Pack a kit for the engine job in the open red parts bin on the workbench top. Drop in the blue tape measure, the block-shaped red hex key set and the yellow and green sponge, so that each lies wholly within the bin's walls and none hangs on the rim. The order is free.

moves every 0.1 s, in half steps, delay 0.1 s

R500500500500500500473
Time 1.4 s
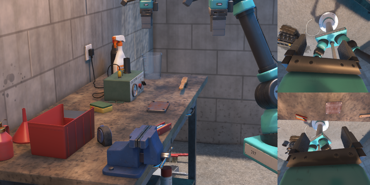C515 R506564742500600499507501600094 L562556624500600499508501600094

R497506491500502500500
R491516477502504501500
R486528461503506502500
R480536448505510503500
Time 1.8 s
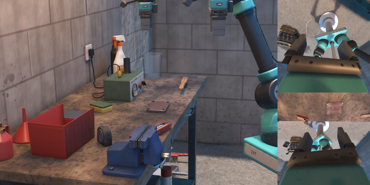C515 R505567737499600500510500600067 L562555624500600499508501600094

R474544436507514505500
R471550426507518505500
R469556422508520506500
R470556424509522508500
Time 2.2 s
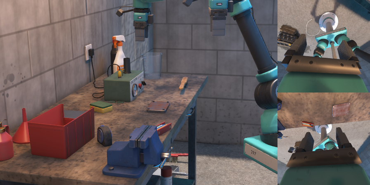C515 R498578722497600506523494597067 L562555624500600499508501600094

R471554426509522508500
R471554426509524508500
R471554426508526510500
R473550430508524510500
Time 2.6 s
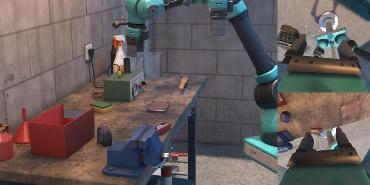C515 R492589706492599514541490591067 L562555624500600499508501600094

R471552429509524511500
R472554427508526513500
R471554429507526515500
R471554429507526515500
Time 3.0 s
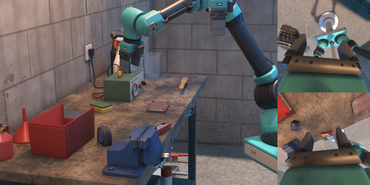C515 R486601691487597523558489581067 L562555624500600499508501600094

R472554432508524513500
R472554432508524513500
R470556431505524513500
R471556429504522515500
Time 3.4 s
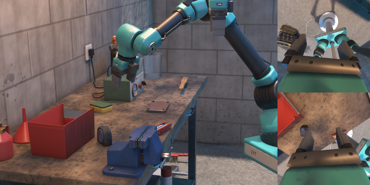C515 R480613676483594531573491568067 L562555624500600499508501600094

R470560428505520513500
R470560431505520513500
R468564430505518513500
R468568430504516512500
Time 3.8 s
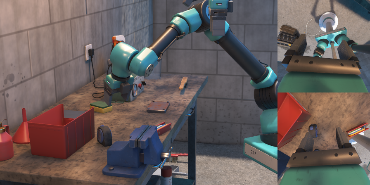C515 R473626660479590538583496555067 L562555624500600499508501600094

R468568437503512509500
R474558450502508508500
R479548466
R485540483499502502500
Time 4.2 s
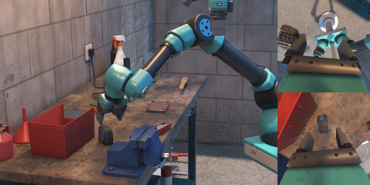C515 R467639649477588541587500549067 L562555624500600499508501600094

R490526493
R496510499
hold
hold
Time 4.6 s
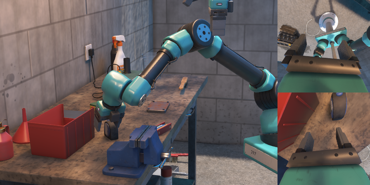C515 R466642648477588541587500549067 L562555624500600499508501600094

R500496500
R500482500497500498500
R501466503491500496500
R500448510486500493500
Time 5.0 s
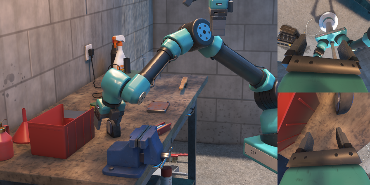C515 R466639648478590538587501549067 L562555624500600499508501600094

R497434518479500488500
R493428534470500484500
R491432552462502481500
R487444564459502479500
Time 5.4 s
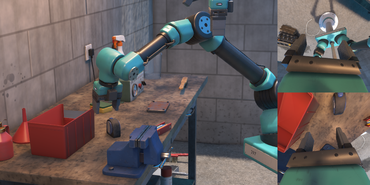C515 R465624656489598518588501548067 L562555624500600499508501600094

R487460571458500476500
R487474579457500475500
R487488579455502477500
R488502581455502477500
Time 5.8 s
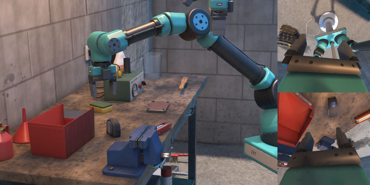C515 R462618671506599485588502547067 L562556624500600499508501600094

R490516581455500477500
R494536571457500475500
R498554562458502476500
R508574537462502478500
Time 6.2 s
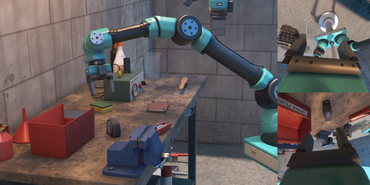C515 R461625687522586455589501546067 L562556624500600499508501600094

R519584508465500481500
R524580483473500483500
R521562473481500489500
R518542471
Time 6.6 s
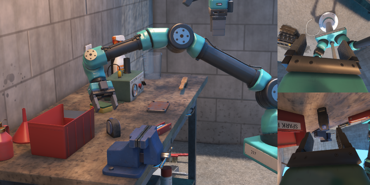C515 R465641685531572438589501545067 L562555624500600499508501600094

R512530479498500499500
R506514487
hold
hold
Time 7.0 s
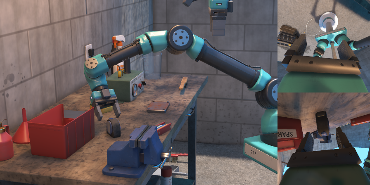C515 R467645682532571437589500545067 L562555624500600499508501600094

hold
R506508492
R510518482
R514526473498502499500
R515532471
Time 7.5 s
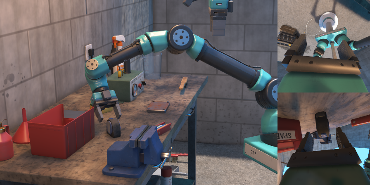C515 R468647680532571437589500545067 L562555624500600499508501600094

R514532473500502500500
R511528476
R510520482
R506514487
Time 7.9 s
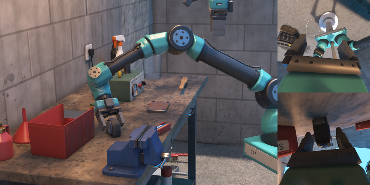C515 R471654674531571436590500544067 L562555624500600499508501600094

R505508493
hold
hold
R498500499500500500460
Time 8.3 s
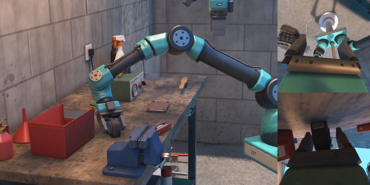C515 R472655673531571436590500544067 L562555624500600499508501600094

R498500499500500500460
R500500500500500500460
R500498500500500500460
R500500500500500500460
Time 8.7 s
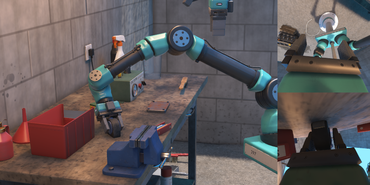C515 R472655673531571436590500544040 L562555624500600499508501600094

R500500500500500500464
hold
hold
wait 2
R500484500
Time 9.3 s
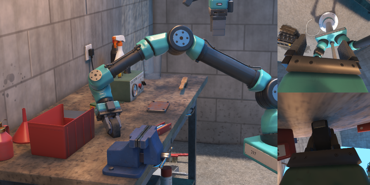C515 R472655673531571436590501544032 L562555624500600499508501600094

R500466500
R500444500
R500428500
R495406497
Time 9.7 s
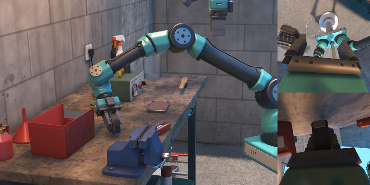C515 R472646673531571436590500544032 L562556624500600499508501600094

R487400491502504501500
R472400481503516502500
R458410469504526505500
R445426460504532508500
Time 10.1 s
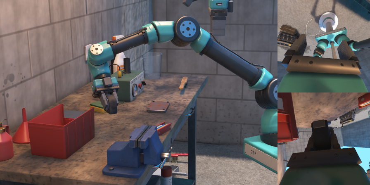C515 R467626670525572436593500537032 L562555624500600499508501600094

R438434452504536508500
R430446447502540508500
R429454448499542509500
R424464445494542508500
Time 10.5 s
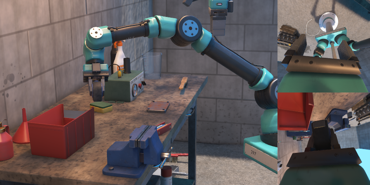C515 R453612660503575434599505510032 L562555624500600499508501600094

R422470444492542509500
R422482441490542508500
R422490441489540509500
R422504441487536508500
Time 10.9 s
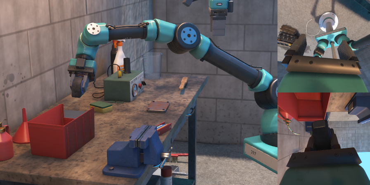C515 R436606647478570432597510479032 L562555624500600499508501600094

R425514443487532508500
R434530452488528506500
R448542462488522506500
R467544477492512504500
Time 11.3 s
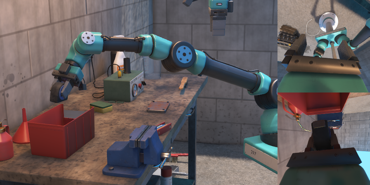C515 R422611636460563433590511457032 L562556624500600499508501600094

R484540489
R493526495500502500500
hold
hold
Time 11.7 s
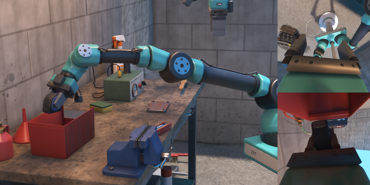C515 R418618634457561434588511454032 L562556624500600499508501600094

hold
R502514504501498498500
R504532508502496494500
R505554511504494491500
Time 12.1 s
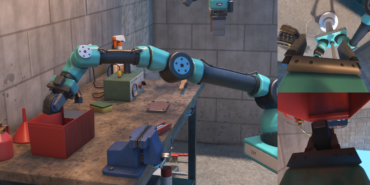C515 R419620634458562434588511454032 L562555624500600499508501600094

R506568509504492491500
R504586505504492491500
R504592501504492491500
R501586498
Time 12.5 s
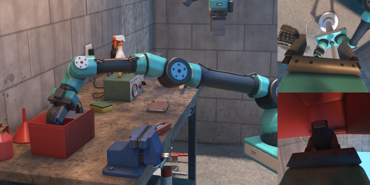C515 R420636636467567433591506460032 L562555624500600499508501600094

R500570500502496497500
R502548501
R500538500501498498500
R499520502
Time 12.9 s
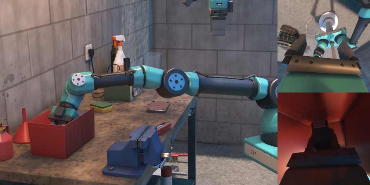C515 R420650635470568434592504462032 L562556624500600499508501600094

R500518500501500498517
R502506501
hold
hold
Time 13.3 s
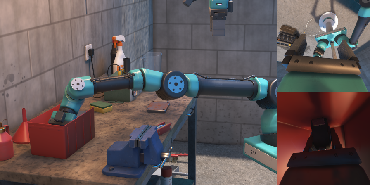C515 R420653636471569434593503462047 L562555624500600499508501600094

hold
hold
R500482500
R500460500
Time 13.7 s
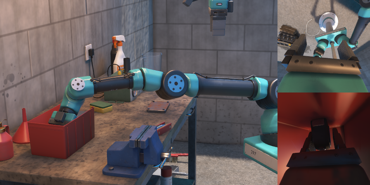C515 R420651636471569434593503462049 L562556624500600499508501600094

R500438500498502503500
R501426503
R510418528500500500500
R520428555504496498540
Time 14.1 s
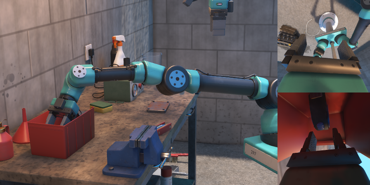C515 R421637638470568434592504462049 L562556624500600499508501600094

R530436584511492502540
R534458592520488506540
R536464603526486511500
R534474599528482512500
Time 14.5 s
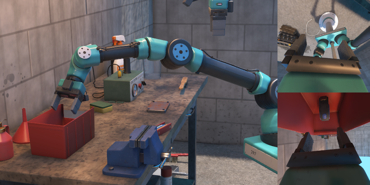C515 R428626657471575441595513470081 L562556624500600499508501600094

R534478602531478512500
R533484603535478512500
R533488603535476512500
R533490603536472511500
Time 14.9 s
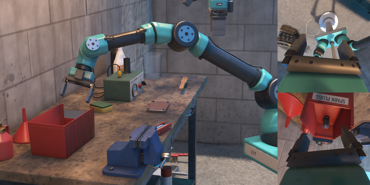C515 R435622680472585455596527492094 L562555624500600499508501600094

R532494602539472507500
R532496602539472507500
R530500601539470507500
R531502606540468506500
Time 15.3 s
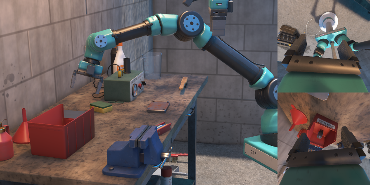C515 R442621702474593475592532521094 L562555624500600499508501600094

R529506605538470502500
R528510604537470499500
R528518604537470499500
R526522603536470498500
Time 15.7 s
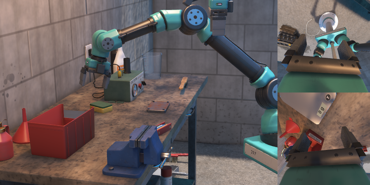C515 R449623725476597496584523550094 L562555624500600499508501600094

R524530606532472496500
R521538600529476493500
R516552596526478494500
R510562587522480496500
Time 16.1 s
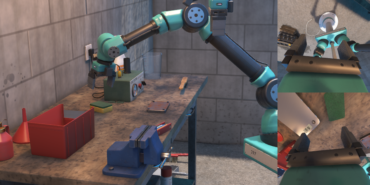C515 R453632747479597513572506569094 L562555624500600499508501600094

R501568569515488496500
R497564547508494498500
R495554525
R495538514
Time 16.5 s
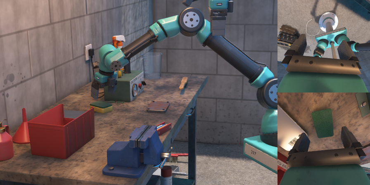C515 R453645758480596518568500574094 L562555624500600499508501600094

R495520507
R499506502
hold
hold
R497514498
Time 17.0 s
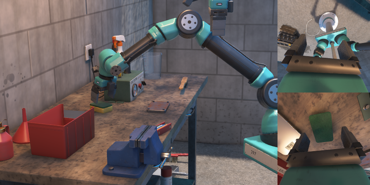C515 R453648759480596519568500573094 L562555624500600499508501600094

R494530498
R493540500
R493540503
R495536504
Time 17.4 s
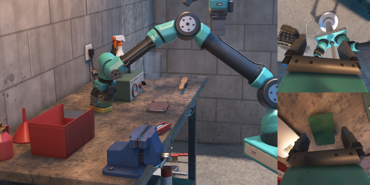C515 R452654758480596518568500573094 L562555624500600499508501600094

R497522505
R498512503
hold
hold
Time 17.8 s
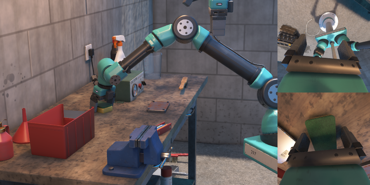C515 R451659759480596519568500573094 L562555624500600499508501600094

R501500498500502500460
R501500498500502500460
R498500499500500500463
hold
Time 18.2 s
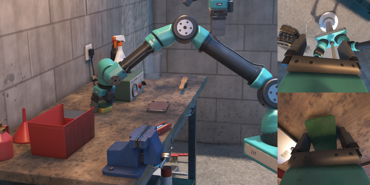C515 R451659759480596519569500573075 L562555624500600499508501600094

R500500500
hold
hold
hold
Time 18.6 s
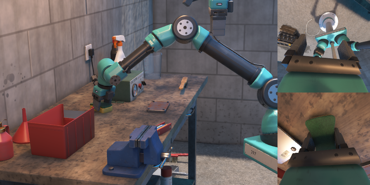C515 R451658759480596519568500573054 L562555624500600499508501600094

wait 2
R500484500
R499466497
R496446485500498500500
R493436471501494498500
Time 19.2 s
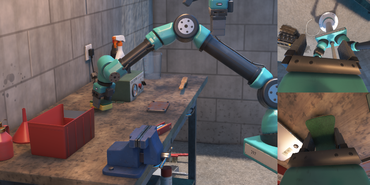C515 R451652758480596519568500573054 L562556624500600499508501600094

R489430449499480497500
R483430430498466496500
R482440420498458496500
R481450414499452494500
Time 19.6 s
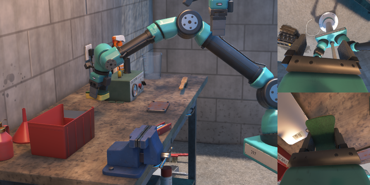C515 R448637744478597513550500587054 L562555624500600499508501600094

R480456413499446494500
R480462413498444496500
R482468417498444499500
R481470414497442501500
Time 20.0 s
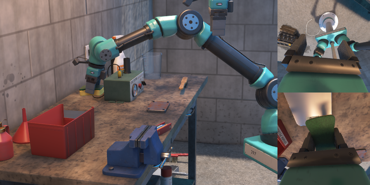C515 R443629725477597503511499599054 L562555624500600499508501600094

R480472416499442502500
R481478419499442504500
R480478416498442506500
R481480414500442507500
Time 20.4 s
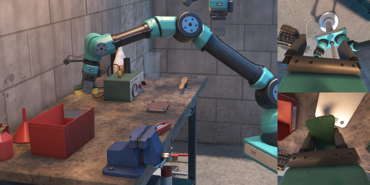C515 R439623707475597492468500595054 L562555624500600499508501600094

R481482414500442507500
R480482413500442510500
R479486410499444512500
R480488406499446512500
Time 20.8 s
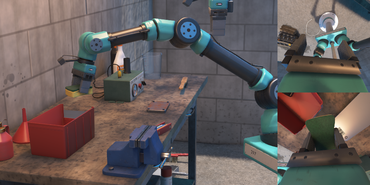C515 R435619688474595481431496572054 L562555624500600499508501600094

R478490405501450513500
R479492400501454513500
R481500411499464512500
R482506424500474510500
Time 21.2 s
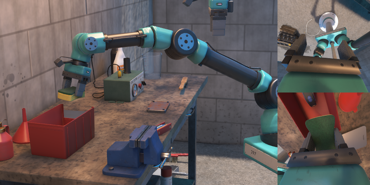C515 R430618668474592472412489546054 L562555624500600499508501600094

R487512445500484507500
R492516465
R495512487
hold
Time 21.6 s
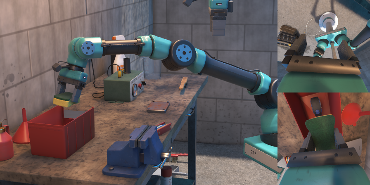C515 R428621659473592470409486539054 L562556624500600499508501600094

hold
hold
R500516500499498497500
R499536502501498496500
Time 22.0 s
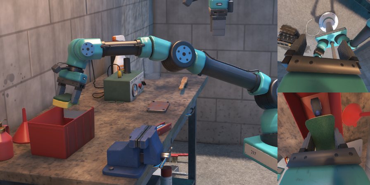C515 R428622659474592470409486539054 L562555624500600499508501600094

R499560502503500492500
R499572502504500491500
R500590500504498488500
R502594501502496489500
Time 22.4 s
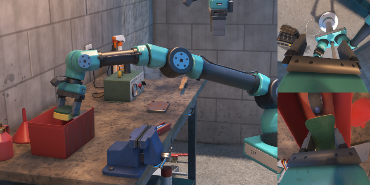C515 R428637659480594472408492538054 L562555624500600499508501600094

R502588501502498489500
R502568501503498492500
R501550498
R500536500501500498500
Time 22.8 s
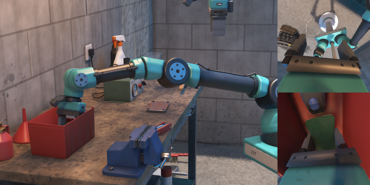C515 R428653659486595473407496536054 L562556624500600499508501600094

R500524500
R500516500499500497527
R500508500
R500504500
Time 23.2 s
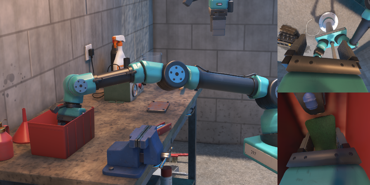C515 R428657659488596473407498536069 L562556624500600499508501600094

hold
hold
hold
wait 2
R500482500
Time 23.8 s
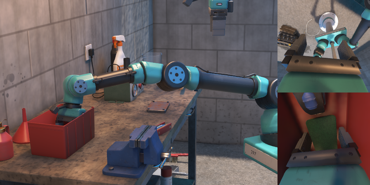C515 R428657659487596473407498536081 L562555624500600499508501600094

R500462500501500503500
R500442500499500504500
R500428500498502506500
R498416499496502509500
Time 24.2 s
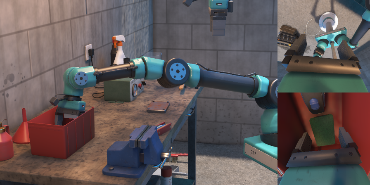C515 R428646659485595473407495537081 L562556624500600499508501600094

R500400500496502512489
R512402504498502506500
R530412506501500498500
R550432512502500489500
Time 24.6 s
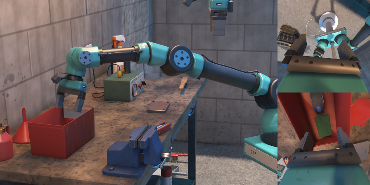C515 R431625660480594472408492538070 L562556624500600499508501600094

R566454517503502485500
R571474520502502489500
R572486518501504496500
R571498517501504498500
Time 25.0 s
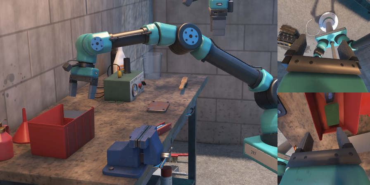C515 R446618664486595474408498540070 L562555624500600499508501600094

R583504521501506498500
R591512524501508498500
R595516524499508497500
R598522524499508497500
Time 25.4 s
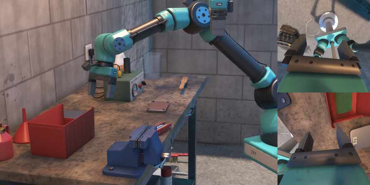C515 R465620669485596475411498545070 L562555624500600499508501600094

R595528524501510498500
R595530524501510498500
R592534522499508497500
R593538523499508497500
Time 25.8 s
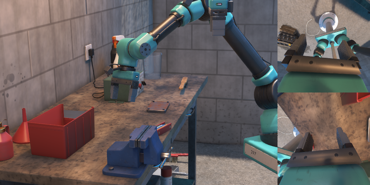C515 R486627674484596476414499551070 L562555624500600499508501600094

R591540524501508498500
R591542524501508498500
R586548523499508497500
R582550522498506499500
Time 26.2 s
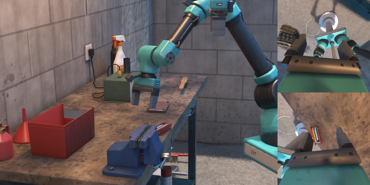C515 R505636679484596477417500556070 L562555624500600499508501600094

R571550517500504500500
R556546514
R535540509
R521530505
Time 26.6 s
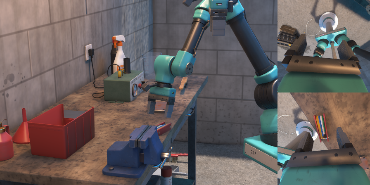C515 R518646683483596477419499558070 L562555624500600499508501600094

R509518501
hold
hold
hold
R500500500
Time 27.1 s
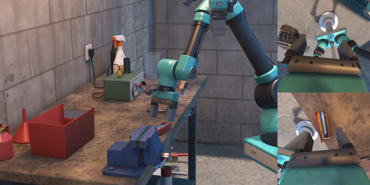C515 R519648683484596477418500558070 L562555624500600499508501600094

R500502500
R498514499
R496528499
R494538498
R495540497
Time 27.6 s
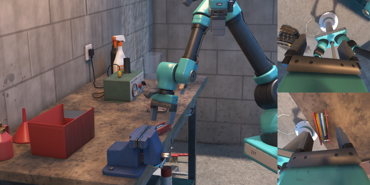C515 R518653683484596478418500558070 L562555624500600499508501600094

R496532495
R498522496
hold
hold
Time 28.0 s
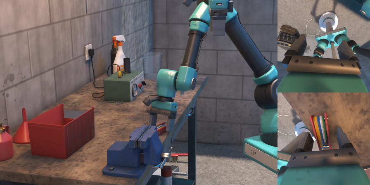C515 R518659682484596478418500558070 L562556624500600499508501600094

hold
R500500500500502500460
R500500500500502500460
R500500500500500500460
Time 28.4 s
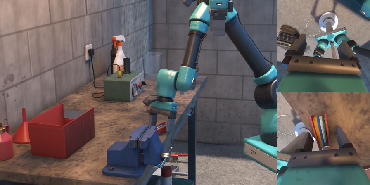C515 R518659682484596478419500559061 L562555624500600499508501600094

R500500500500500500460
R500500500500500500460
R500500500500500500460
R500500500500500500464
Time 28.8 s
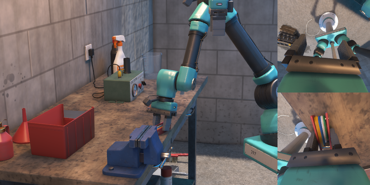C515 R518659682484596478419500559036 L562555624500600499508501600094

hold
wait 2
R497484501
R496466499
R486446495
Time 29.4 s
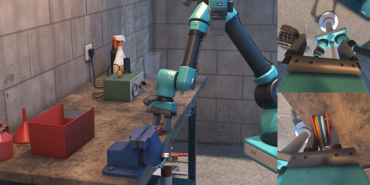C515 R517656682484596478419500559036 L562556624500600499508501600094

R473434493500498500500
R452426489499496502500
R432424482499496504500
R415430478499494504500
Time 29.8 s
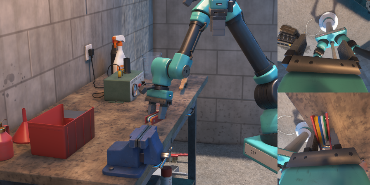C515 R509642680483596477418499557036 L562555624500600499508501600094

R409440476499494504500
R402448476498492506500
R404456477500492507500
R399462477499492509500
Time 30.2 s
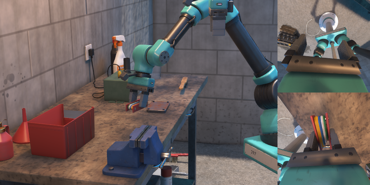C515 R489630675481595475415496552036 L562555624500600499508501600094

R398466476499492509500
R396470474499492509500
R396472474499492509500
R394476473500492507500
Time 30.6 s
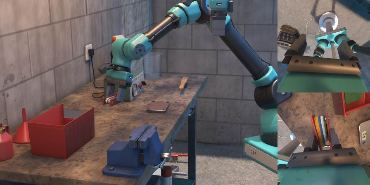C515 R467623669477594473412492547036 L562555624500600499508501600094

R394478473500492507500
R402486476498494506500
R408490478498494506500
R419496480499496504500
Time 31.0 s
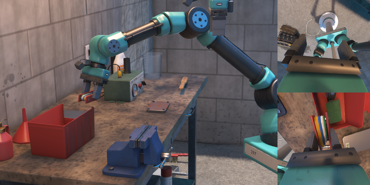C515 R445619664475592471410488542036 L562555624500600499508501600094

R431498484499498504500
R443504487
R456512489501498503500
R470516491
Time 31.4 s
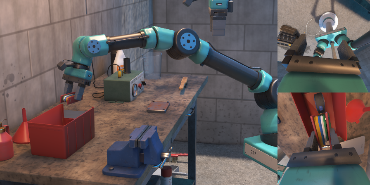C515 R431619660474592471409487540036 L562555624500600499508501600094

R483510496499500502500
hold
hold
hold
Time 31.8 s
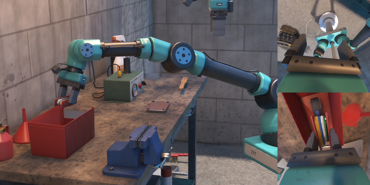C515 R428621659473592470409486539036 L562555624500600499508501600094

R500512500501500498500
R500526500502500497500
R502542501502498494500
R502554501501498491500
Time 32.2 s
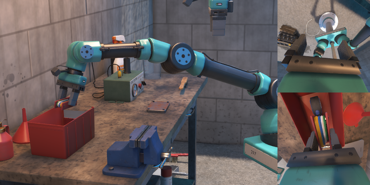C515 R428625659475592471409487539036 L562555624500600499508501600094

R502568501502498489500
R503574499504498491500
R502564501503498492500
R500552500502498494500
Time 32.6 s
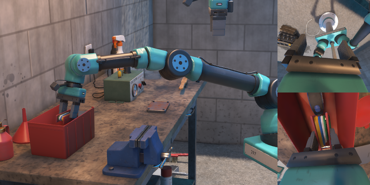C515 R428640659482594473408493537036 L562555624500600499508501600094

R500538500
R500526500499500497500
R502518501
R501514498501498498516
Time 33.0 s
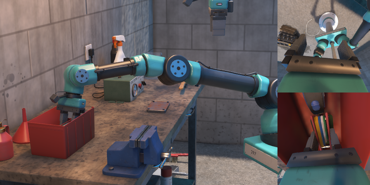C515 R428648659485595473407496537036 L562556624500600499508501600094

hold
R500502500500500500500
hold
R500500500
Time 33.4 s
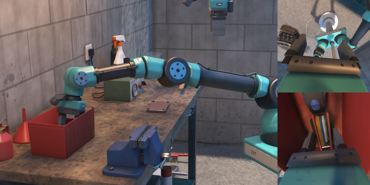C515 R428649660485595473407496536052 L562555624500600499508501600094

hold
hold
hold
R500484500
R500466500499500502500
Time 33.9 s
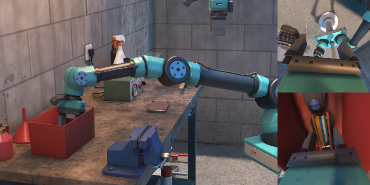C515 R428648659485595473407496536052 L562556624500600499508501600094

R498444499498502506500
R499430502497502508540
R505416503497502508540
R510408510500502507540
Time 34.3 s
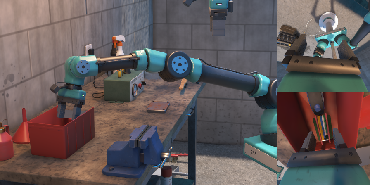C515 R429633660480594472408492538061 L562556624500600499508501600094

R525410517506500499533
R538418526510500490500
R548426533514500487500
R554434537515498486500
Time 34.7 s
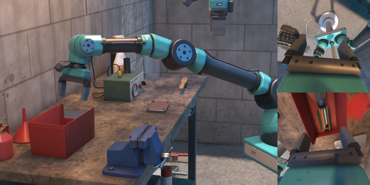C515 R436615665484596478407493537094 L562556624500600499508501600094

R553444536515498486500
R544456531511500488500
R535468524507500493500
R526478518
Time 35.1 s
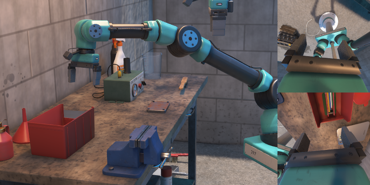C515 R446605672492599486407498536094 L562555624500600499508501600094

R513488509
hold
hold
hold
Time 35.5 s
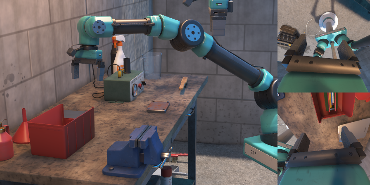C515 R447604673492599486407498536094 L562555624500600499508501600094

hold
hold
hold
hold
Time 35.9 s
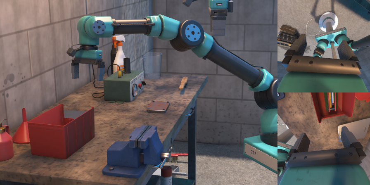C515 R447604673492599486407498536094 L562555624500600499508501600094

hold
hold
hold
hold
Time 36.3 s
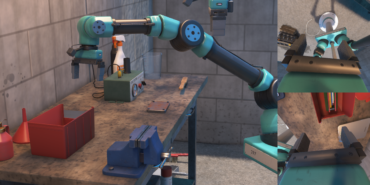C515 R447604673492599486407498536094 L562555624500600499508501600094

done
